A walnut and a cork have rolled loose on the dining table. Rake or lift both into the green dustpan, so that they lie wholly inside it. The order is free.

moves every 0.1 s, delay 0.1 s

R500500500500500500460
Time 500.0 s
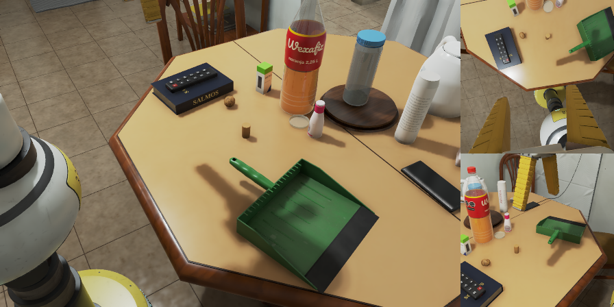C543 R450583448500600500553500415111e382481370

R503504503500499500460
R507510507500498500460
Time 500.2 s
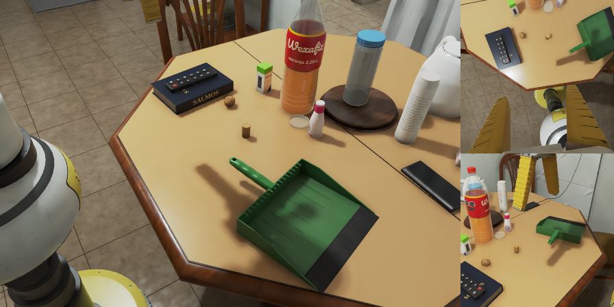C543 R450584448500600500553500415111e382481371

R514518513500497500500
R521526519500495500500
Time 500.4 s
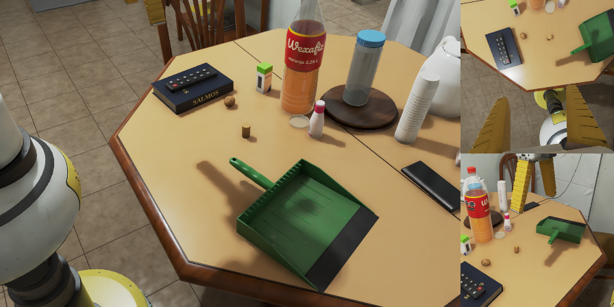C543 R453588450500600500555500417100e386481375

R526532523500493500460
R527535525500491500479
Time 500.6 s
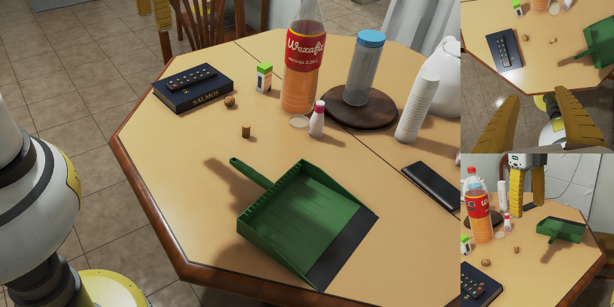C543 R458595455500600500559500420060e394482384

R527536525500490500500
R528536526500489499500
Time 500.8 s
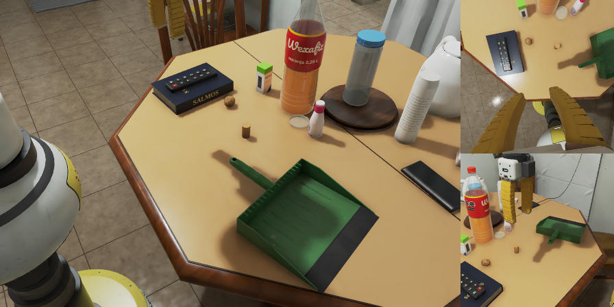C543 R463601460499600500564500423054e398483388

R529536526501489499500
R528535525501489500500
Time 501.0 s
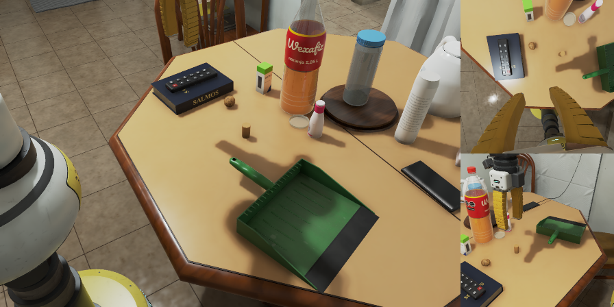C543 R469609465500600499570500429054e406487397

R527535525500489500500
R528537526500489499500
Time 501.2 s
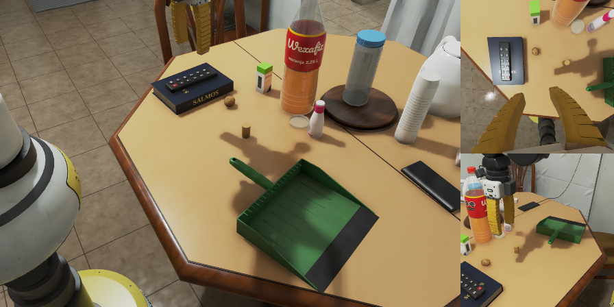C543 R475617471499600500576501435054e413491404

R527538525500489499500
R526539523501489500500
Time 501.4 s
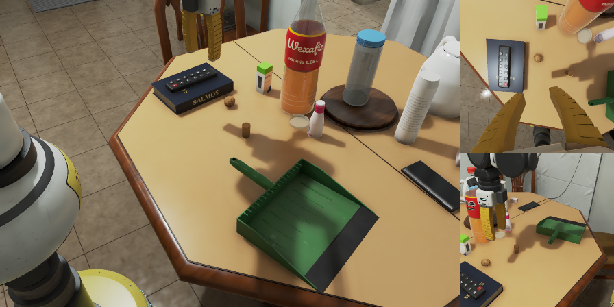C543 R482627478500600499582500443054e424501415

R525540522501489500500
R523541521500490499500
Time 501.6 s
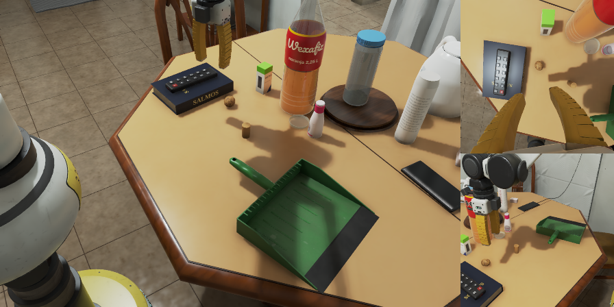C543 R488636483499600500587501450054e430508421

R520541519500492499500
R516542516501493499500
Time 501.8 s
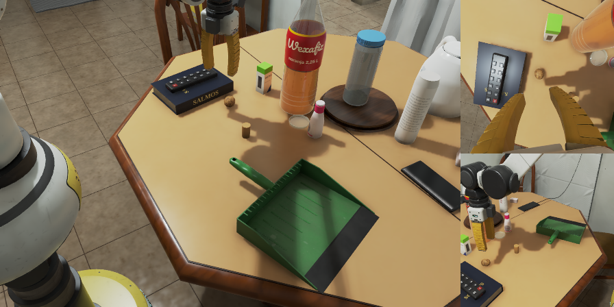C543 R491643486500600499589500455054e432512424

R511535510501495500500
R506526505500497500500
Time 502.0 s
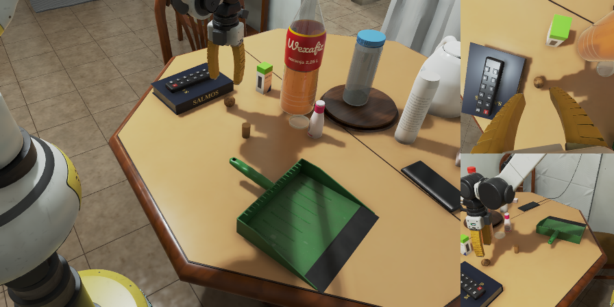C543 R494652489500600500591500459054e437520429

R502515501
hold
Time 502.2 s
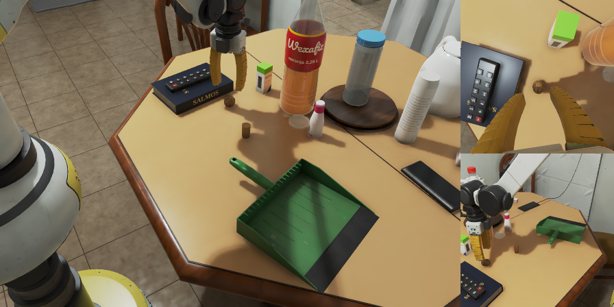C543 R495657490500600499592500461054e439525431

R500500500
hold
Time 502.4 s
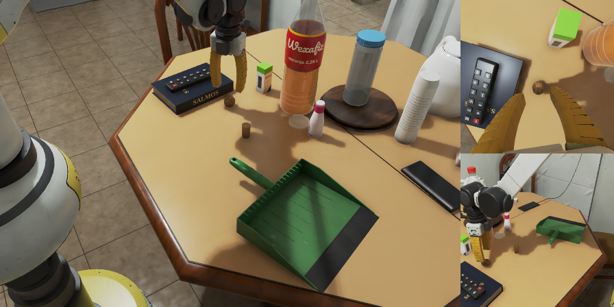C543 R495657490500600500592500461054e440526432

hold
R500503500500496500500
R502507500500490500500
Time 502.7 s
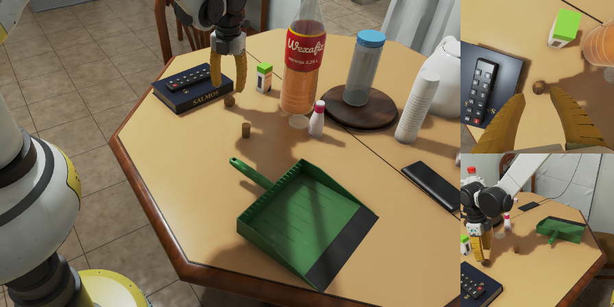C543 R495657490500600500592500461054e440526432

R502513500500488500500
R501517500500489500500
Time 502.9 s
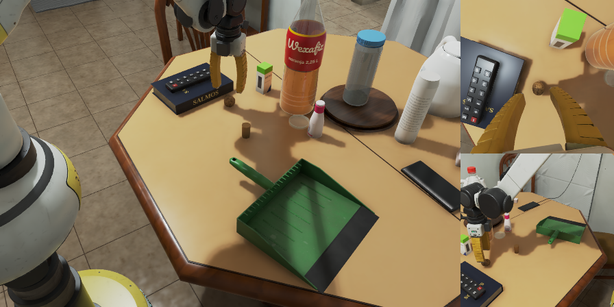C543 R496659490500600500595500469054e441528432

R500520500500493500500
R500523500500497500460
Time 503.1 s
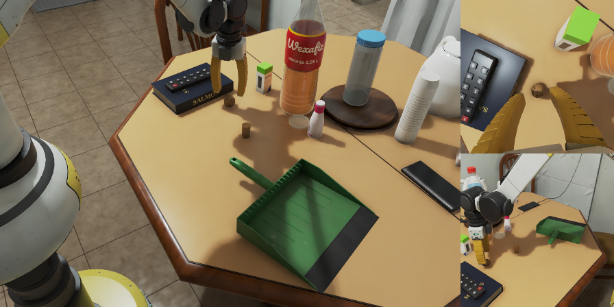C543 R496663490500600500597500476054e442531434

R500521500500500500460
R500516500500500500460
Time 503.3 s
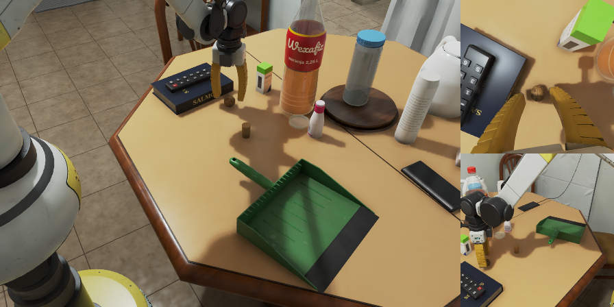C543 R496668490500600500597500477054e443535435

R500509500
R500503500500500500462
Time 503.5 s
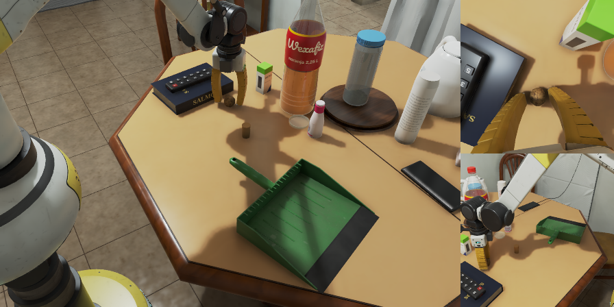C543 R496671490500600500597500478031e444536435

R500502500
hold
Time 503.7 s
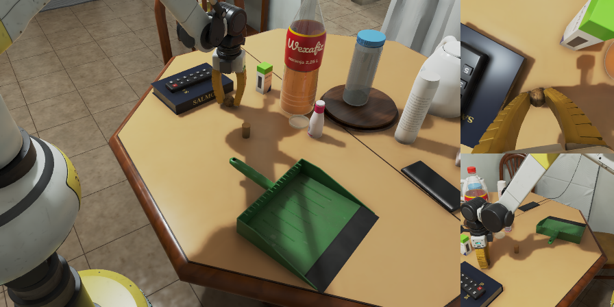C543 R496671490500600500597500477029e444536435

hold
hold
R500494500
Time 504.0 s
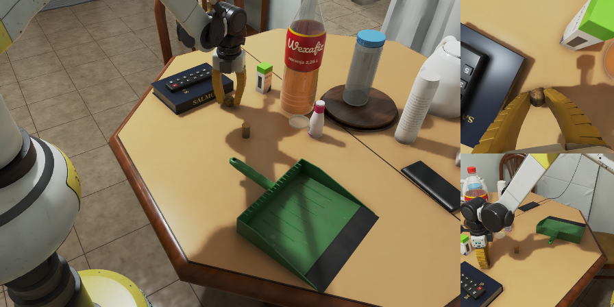C543 R496671490500600500597500477029e444536435

R501484499
R504470492500501500500
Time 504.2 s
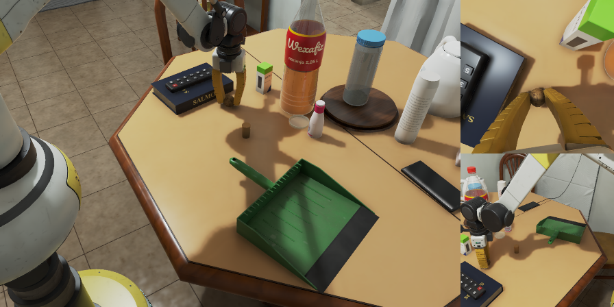C543 R496670490500600500597500477029e443535435

R507462484500503500500
R513466471500505500500
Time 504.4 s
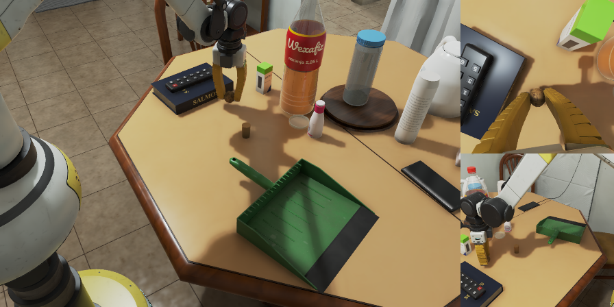C543 R497664489500600500597500477028e442531433

R518476461500506500500
R522486455500507500500
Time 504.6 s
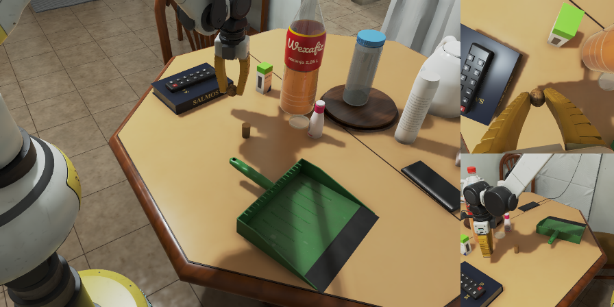C543 R500655481500600500596500473028e442522425

R523493452500508500500
R523498452499509500500
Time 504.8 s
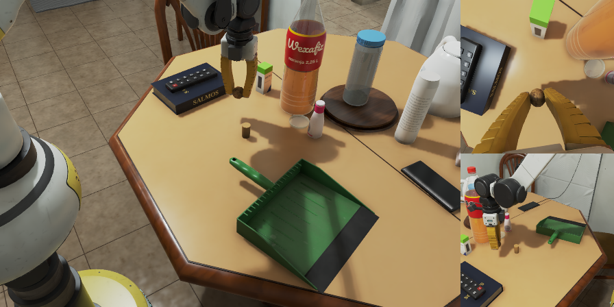C543 R504653473500600500595500469028e443520423

R523500451499509500500
R522500452499509500500
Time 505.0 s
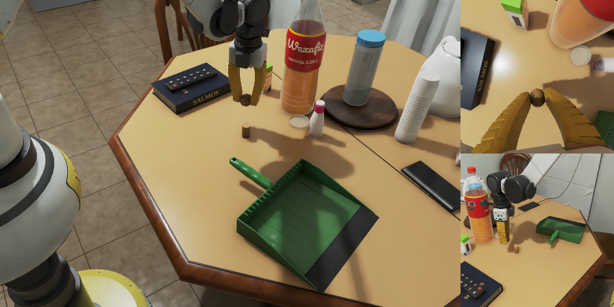C543 R510652460500600500592501461028e447519415

R523500451499510500500
R523500452499510499500
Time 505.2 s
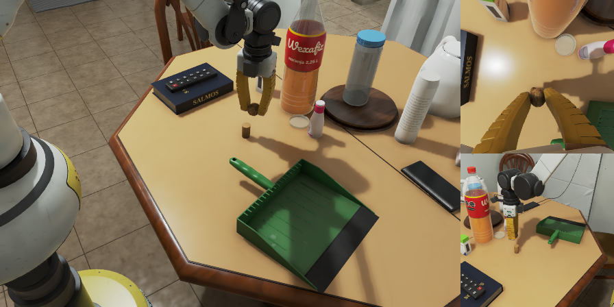C543 R515652450499600500589501455028e450518410

R523500452499510499500
R522500453499510500500
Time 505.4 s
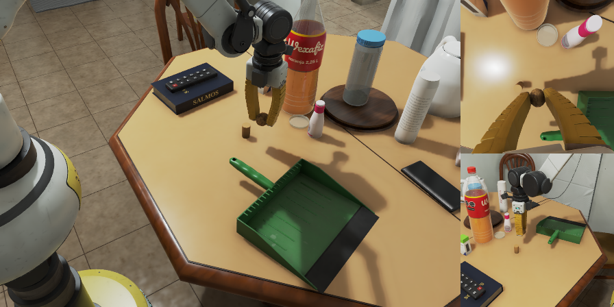C543 R519652442500600500586500449028e451518407

R522500453500509500500
R523501452500509500500
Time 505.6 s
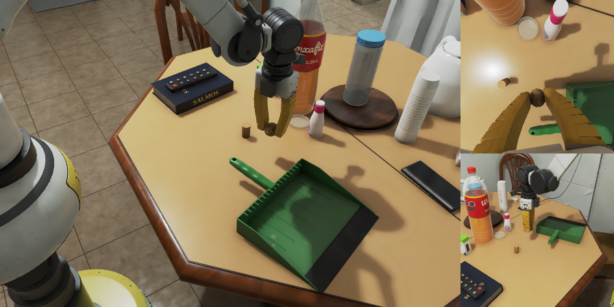C543 R525652429499600500581501442028e455518400

R523501451499509500500
R523502452499508499500
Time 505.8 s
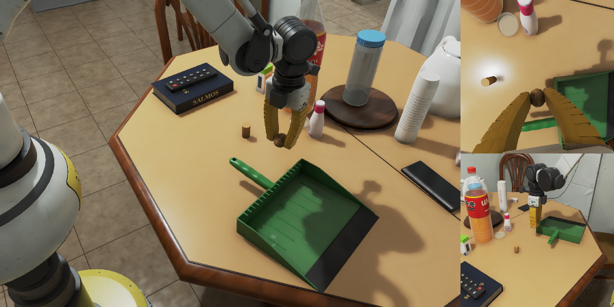C543 R529652421499600501578501438028e456519397

R523503452499508499500
R522504453499507500500
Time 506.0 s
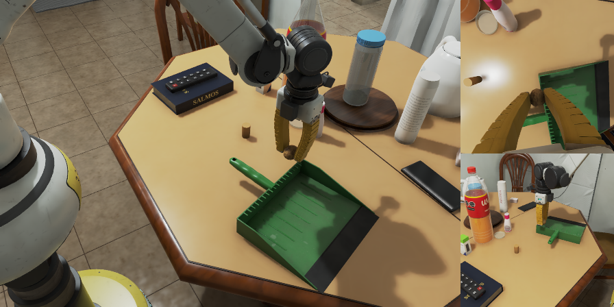C543 R535653408500600500573500432028e459521389

R519506458499506500500
R514508471
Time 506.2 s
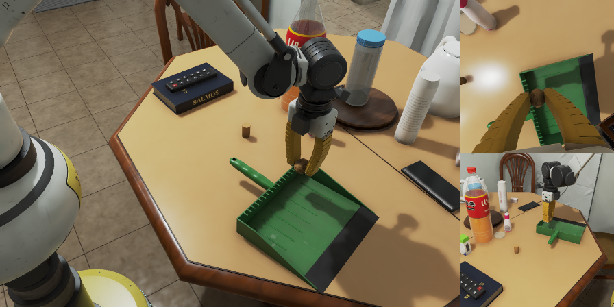C543 R540654398499600500570501428028e462523385

R509509482500502499500
R504506492
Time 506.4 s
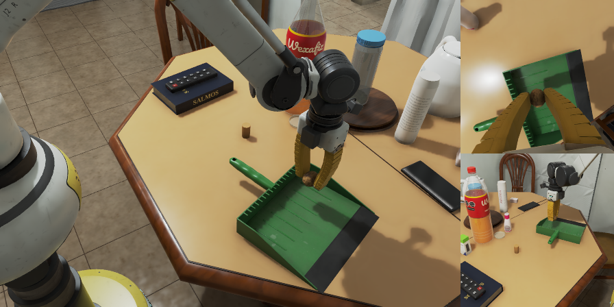C543 R542655393499600500568501427028e463524383

hold
hold
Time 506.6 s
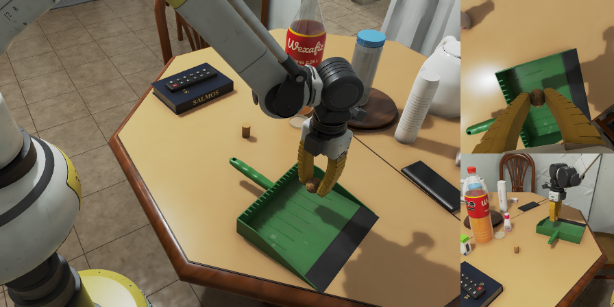C543 R543657391500600500567500426028e464525382

hold
R500510500
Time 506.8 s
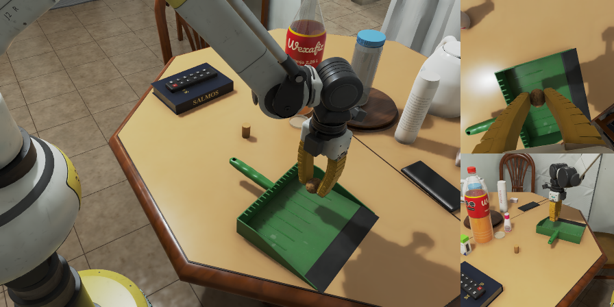C543 R543657391500600500567500426028e464525382

R500519500
R501525500
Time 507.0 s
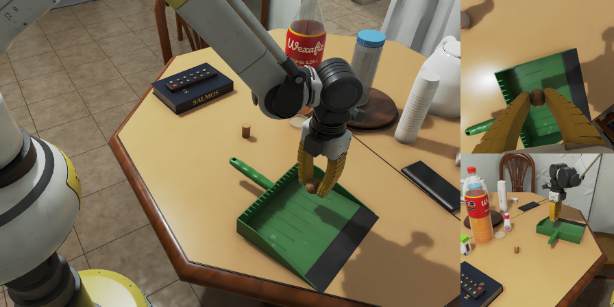C543 R543658391500600500567500426028e464526382

R500525500
R500519500
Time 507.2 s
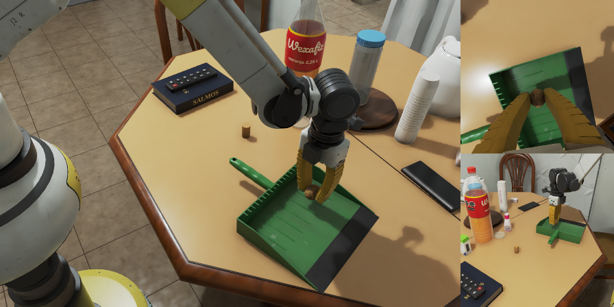C543 R543664391500600500567500426028e466530383

R500512500500500500530
R500506500
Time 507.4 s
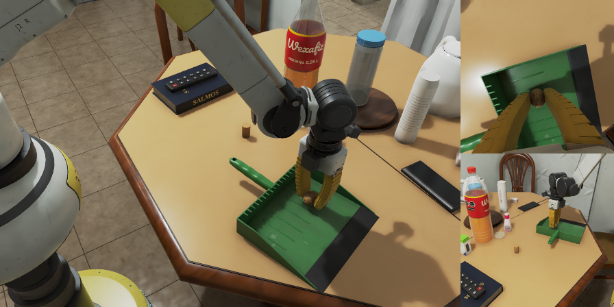C543 R543668391500600500567500426028e468533383

R500502500
hold
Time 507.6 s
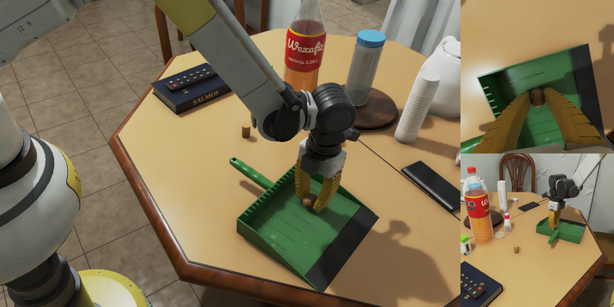C543 R543670391500600500567500426028e469534383

hold
hold
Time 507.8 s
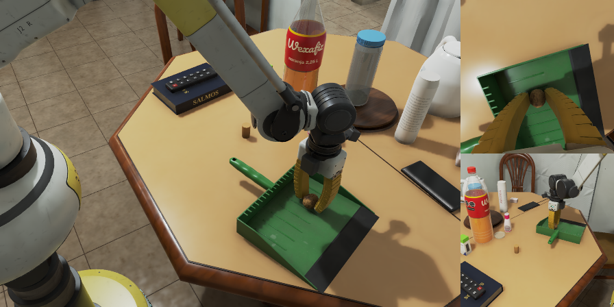C543 R543670391500600500567500426044e469535383

hold
hold
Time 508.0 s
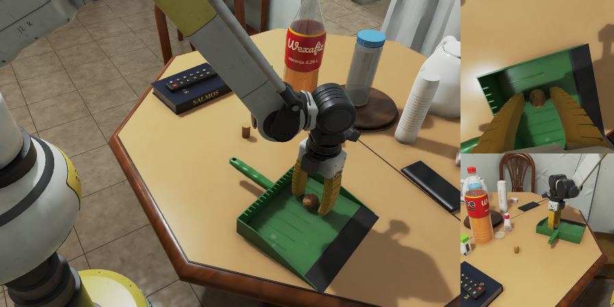C543 R543670391500600500567500426055e469535383

R500491500
R500480501
R497466504
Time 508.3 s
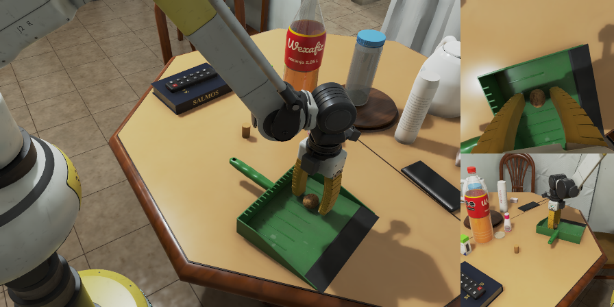C543 R543669391500600500567500426055e468533383

R494458510500500500507
R488461522500501500500
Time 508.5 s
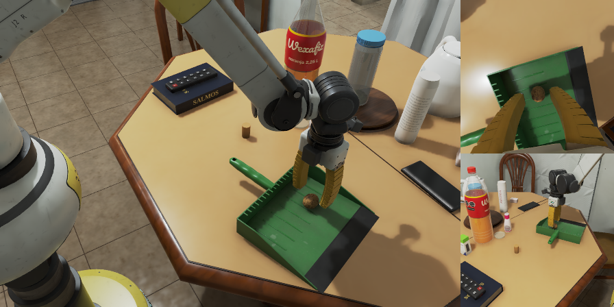C543 R543659392500600500567500426055e463525383

R481470534
R476481543500502500500
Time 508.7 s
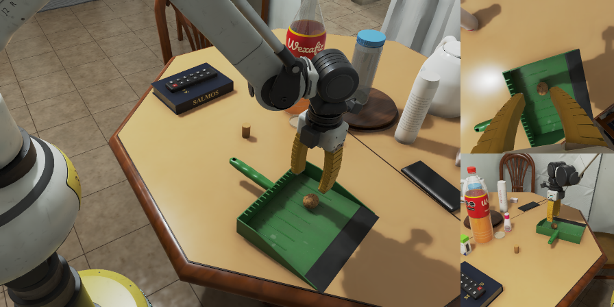C543 R539651398500600500567500425055e459519386

R474490546500502500500
R474496548500502500500
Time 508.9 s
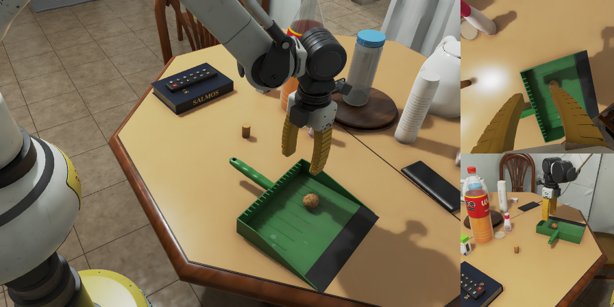C543 R534648407500600500566500425062e455516391

R473500549500502500500
R473501547500502501500
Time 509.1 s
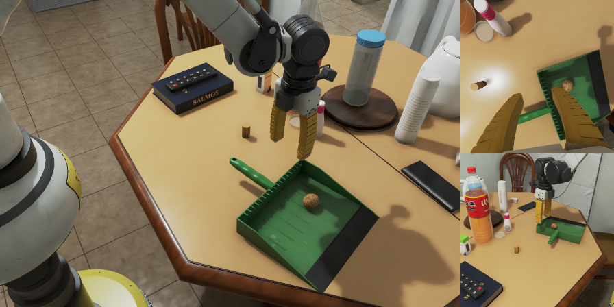C543 R530647415501600500565499424062e453515394

R473501547501502501500
R474503547501502501500
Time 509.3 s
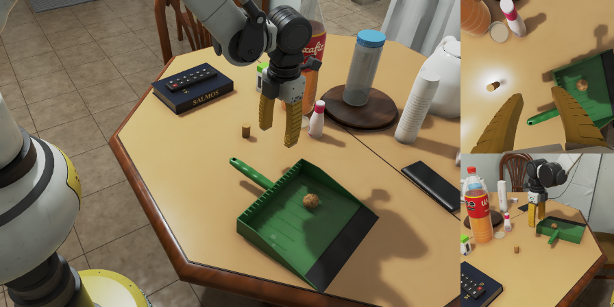C543 R522647428500600499563499423062e450513401

R474505548
R475509545501501500500
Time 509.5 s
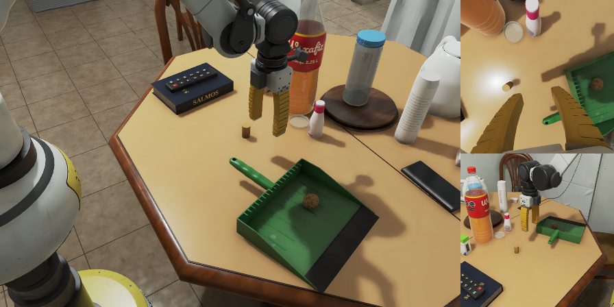C543 R516648438500600499562499422062e448514406

R478513539501502500500
R485516527
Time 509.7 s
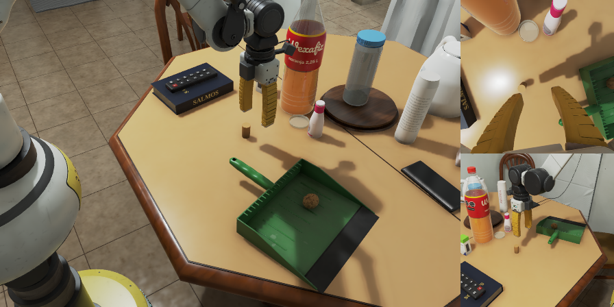C543 R511650448501600499561499421062e446515411

R492516516
R497510505
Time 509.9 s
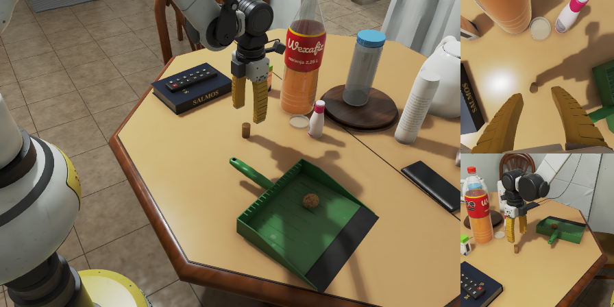C543 R508653452501600499561499421062e446516413

hold
R500500500
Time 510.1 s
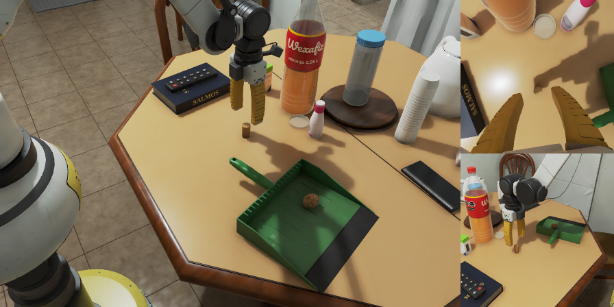C543 R508656454500600500561500421062e447518414

hold
R500501500
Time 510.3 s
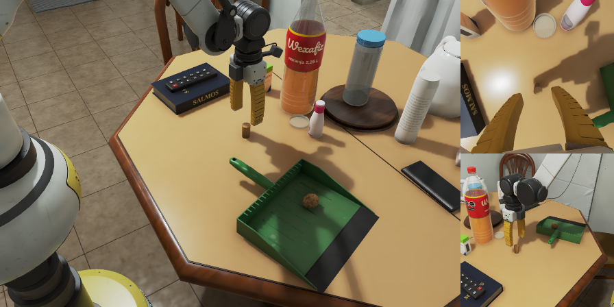C543 R508656454500600500561500421062e447518414

R500509499
R500518499
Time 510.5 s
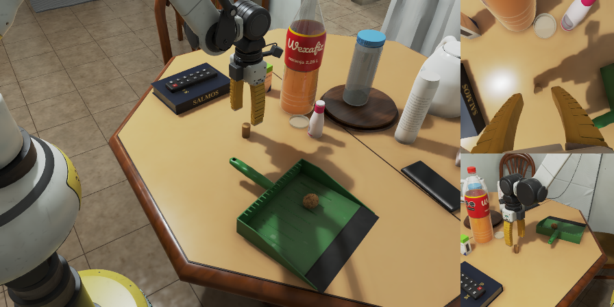C543 R507656454500600500561500421062e448519415

R501526499
R500529499500500500460
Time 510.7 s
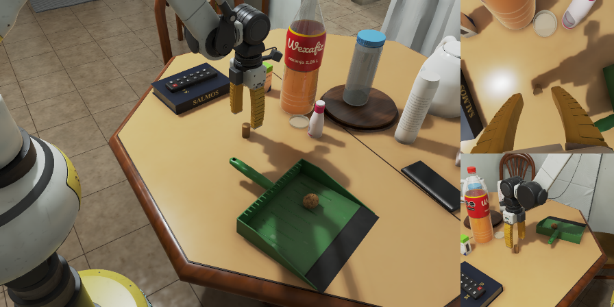C543 R508661453500600500561500421062e450523416

R500524499500500500460
R500517500500500500460
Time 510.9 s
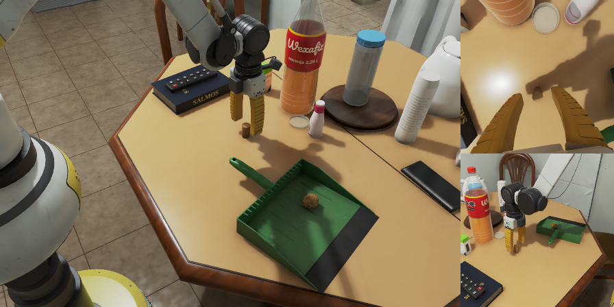C543 R508666453500600500561500421062e451525417

R500508500500500500460
R500502500500500500460
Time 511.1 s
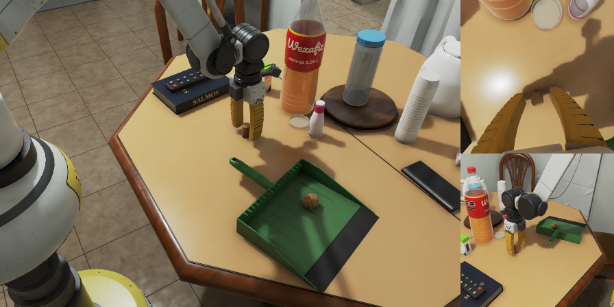C543 R508670453500600500561500421042e453528418

hold
hold
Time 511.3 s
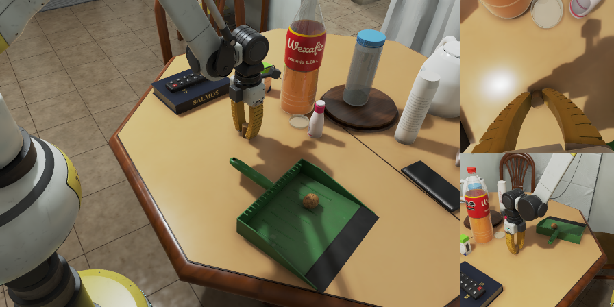C543 R508670453500600500561500421023e453529418

hold
hold
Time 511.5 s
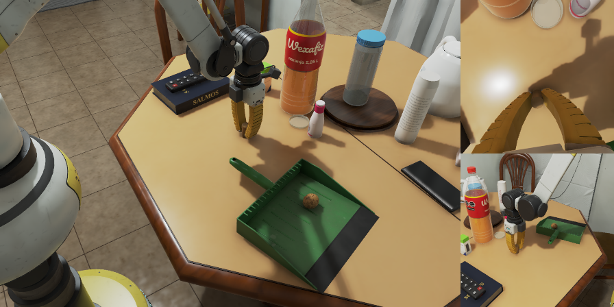C543 R508670453500600500561500421018e453529418

hold
R500492500
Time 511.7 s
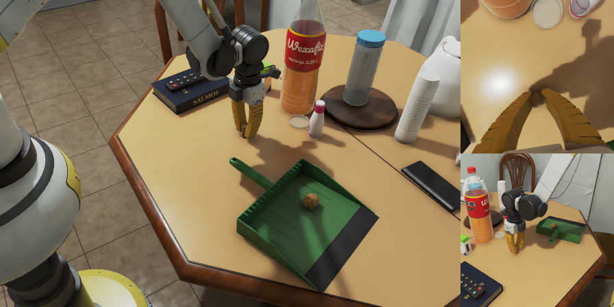C543 R508670453500600500561500421017e453529418

R500482500
R500468496
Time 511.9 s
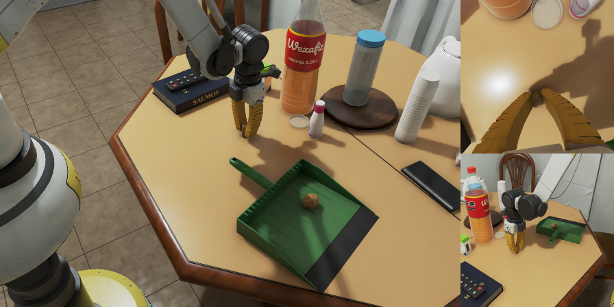C543 R508669453500600500561500421017e453528418

R502460490
R506462477
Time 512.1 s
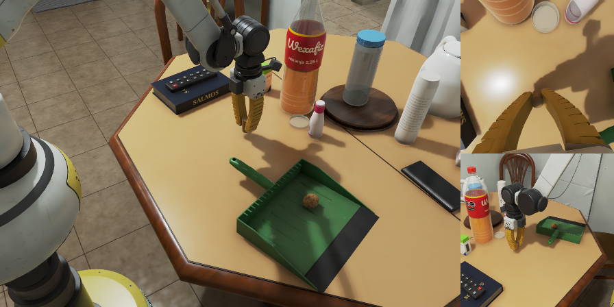C543 R508660452500600500561500421017e449519414

R509468465
R511480456
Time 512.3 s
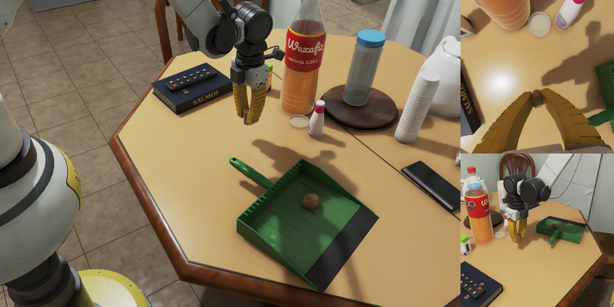C543 R509652446500600500561500421017e446514408

R512490451
R513497449499500500500
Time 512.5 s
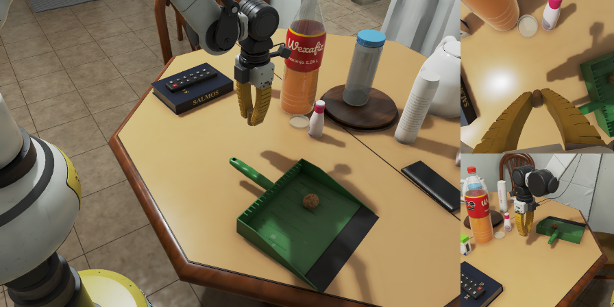C543 R511649439500600501561501421017e446512405

R513499448
R512500449
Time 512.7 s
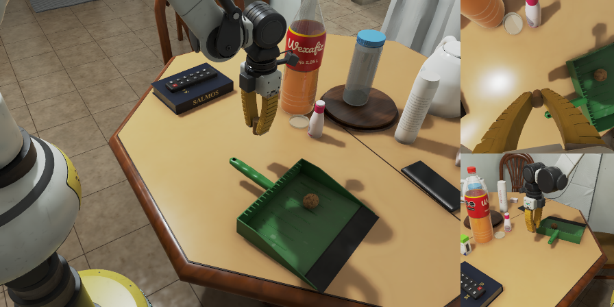C543 R515648425500600501561501421017e448510397

R512500448
R513501448
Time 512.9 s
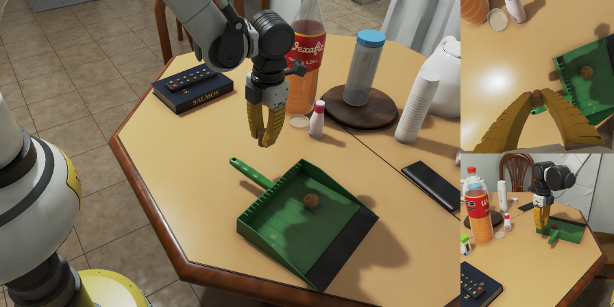C543 R517648417500600501561501421017e449510395

R513502450
R513504450
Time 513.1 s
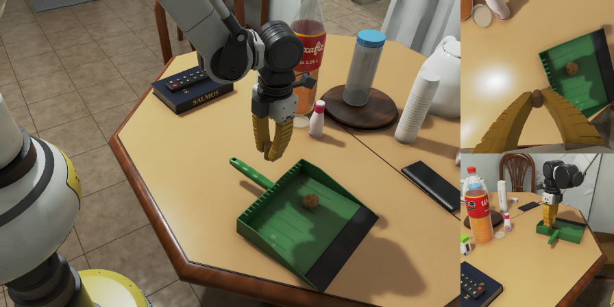C543 R520648403500600501561501421017e451510386

R513506450
R512510451
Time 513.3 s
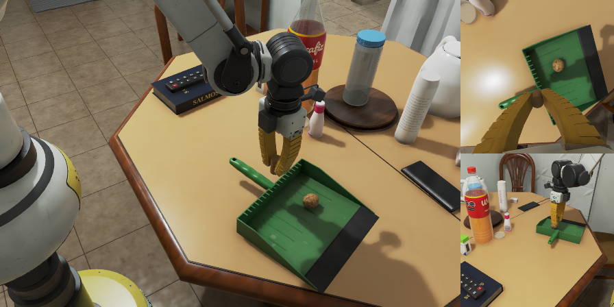C543 R523649392500600501561501421017e453512381

R510513458
R507514472
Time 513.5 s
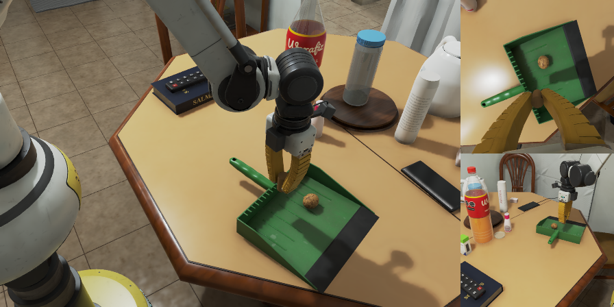C543 R526652382500600501561501421017e456514377

R504514485
R502509494
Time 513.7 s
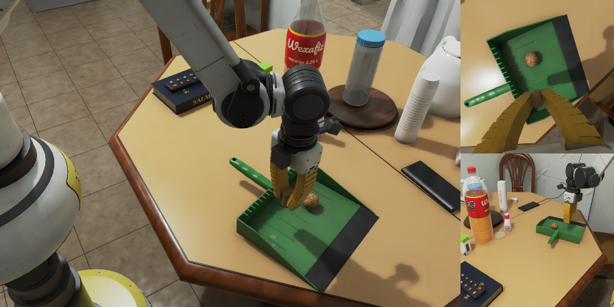C543 R527654377500600501561501421017e457515375

hold
hold
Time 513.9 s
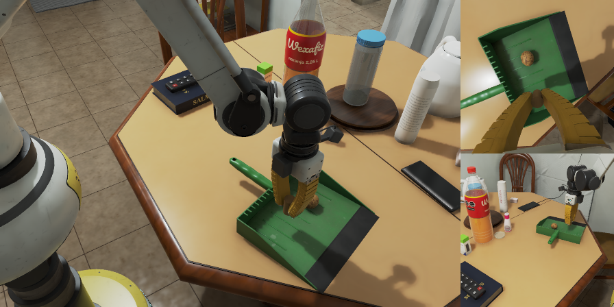C543 R528656375500600500561500421017e458517375

hold
hold
R499510500
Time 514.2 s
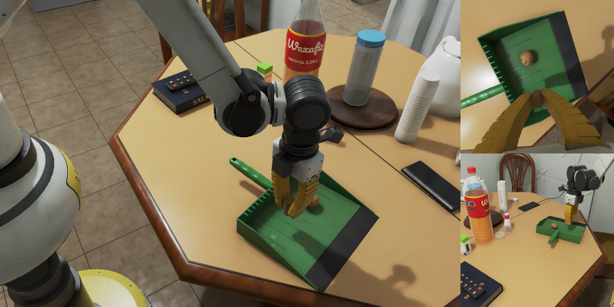C543 R528656376500600500561500421017e458517375

R499520500
R500524499
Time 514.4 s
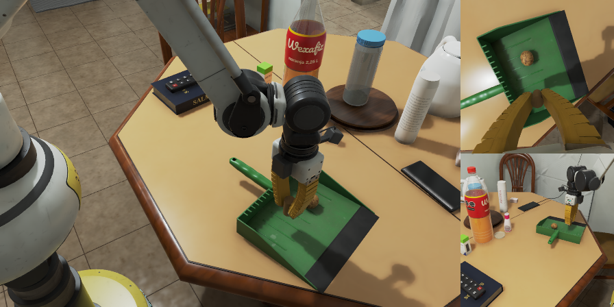C543 R527659376500600500561500421017e460520375

R500524499
R499520499
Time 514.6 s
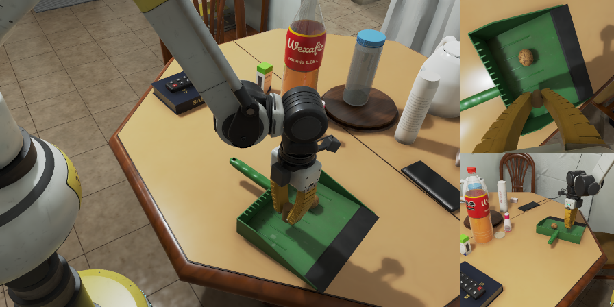C543 R527663375500600500561500421017e462522375

R500513500500500500533
R500506500
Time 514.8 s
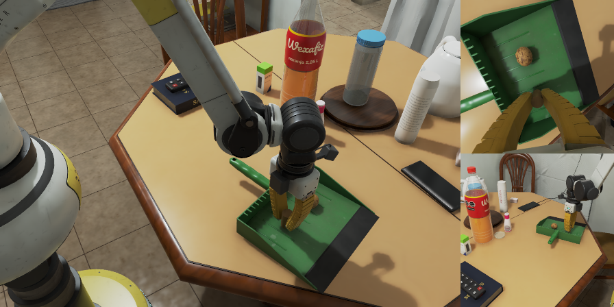C543 R527668375500600500561500421017e464526375

hold
hold
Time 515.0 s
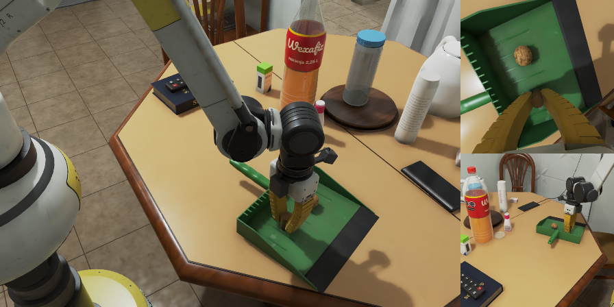C543 R527669375500600500561500421017e465526375

hold
hold
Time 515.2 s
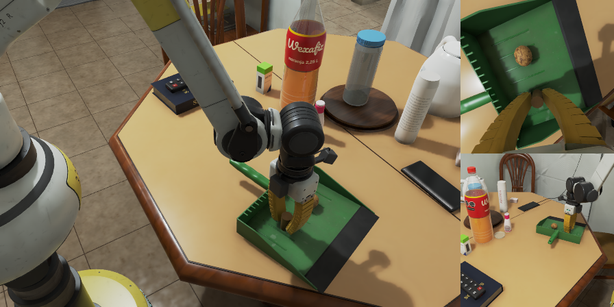C543 R527669375500600500561500421044e465526375

hold
hold
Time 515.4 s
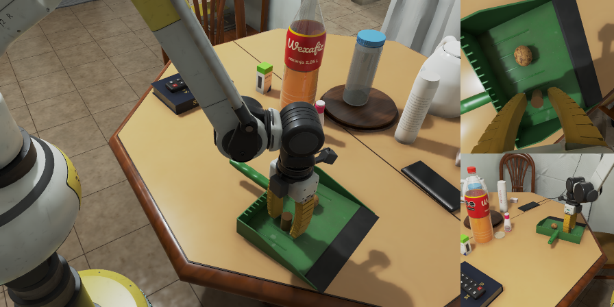C543 R527669375500600500561500421046e465526375

R500492500
R500483500
R499471500
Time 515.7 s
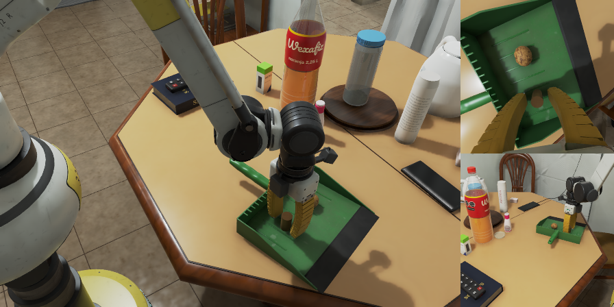C543 R527668375500600500561500421046e464525375

R499461500500500500540
R497455500500500500540
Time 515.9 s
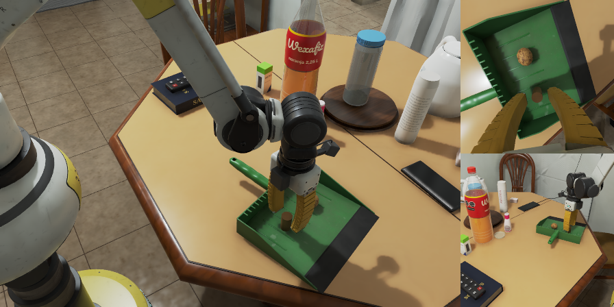C543 R527660375500600500561500421046e459518375

R494453500500500500540
R490455500500500500540
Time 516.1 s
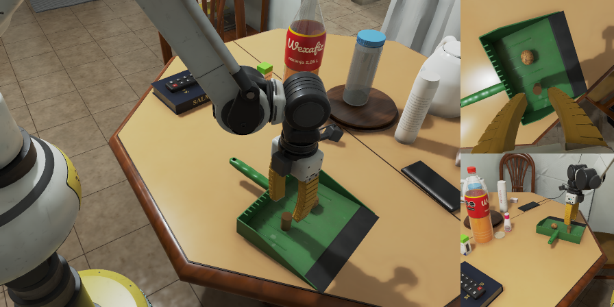C543 R526650375500600500561500421046e453510374

R487461500500500500540
R488470500500500500539
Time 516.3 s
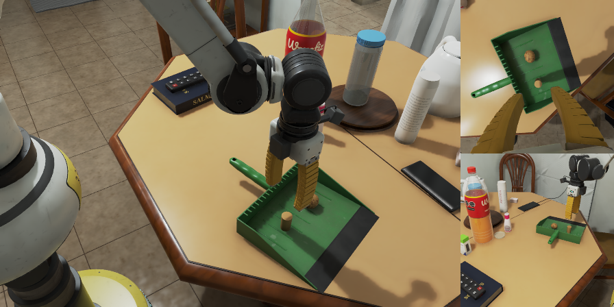C543 R524640375500600500561500421084e446504374

R492481500
R496491500
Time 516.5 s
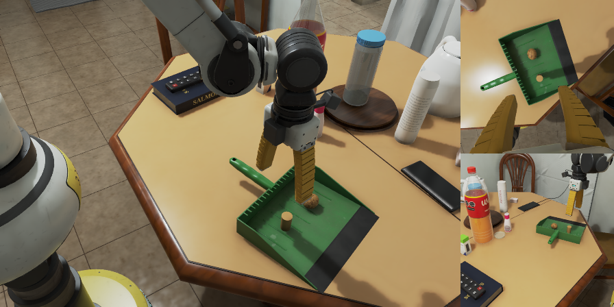C543 R521634375500600500561500421097e442501374

hold
hold
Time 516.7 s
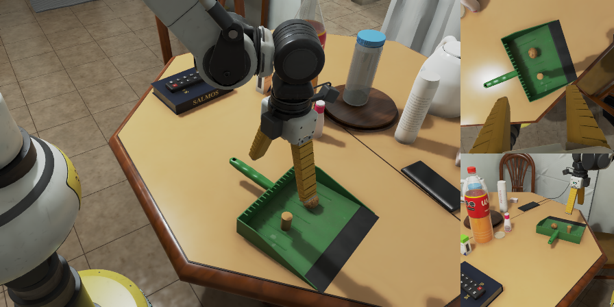C543 R521633375500600500561500421111e442501374

hold
hold
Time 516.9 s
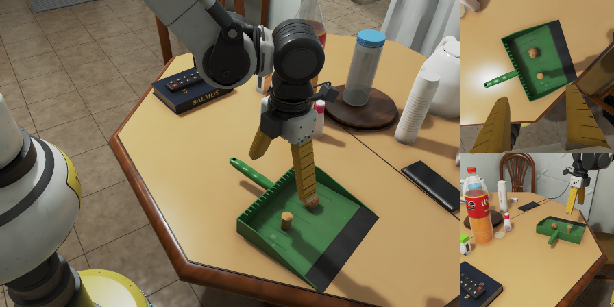C543 R521633375500600500561500421111e442501374

hold
hold
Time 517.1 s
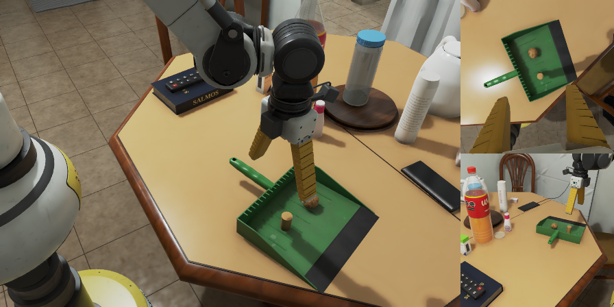C543 R521633375500600500561500421111e442501374

hold
hold
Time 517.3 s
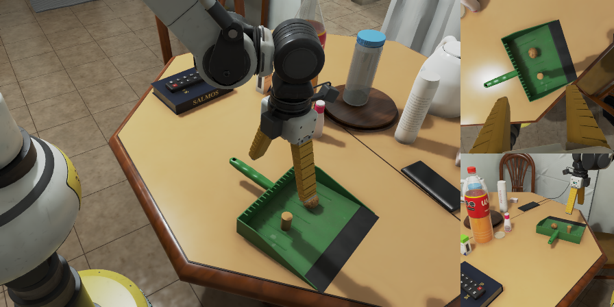C543 R521633375500600500561500421111e442501374

hold
hold
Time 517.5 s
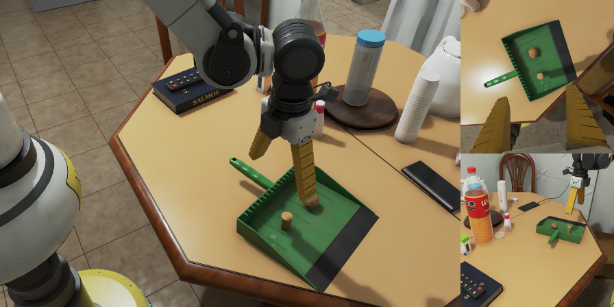C543 R521633375500600500561500421111e442501374

done
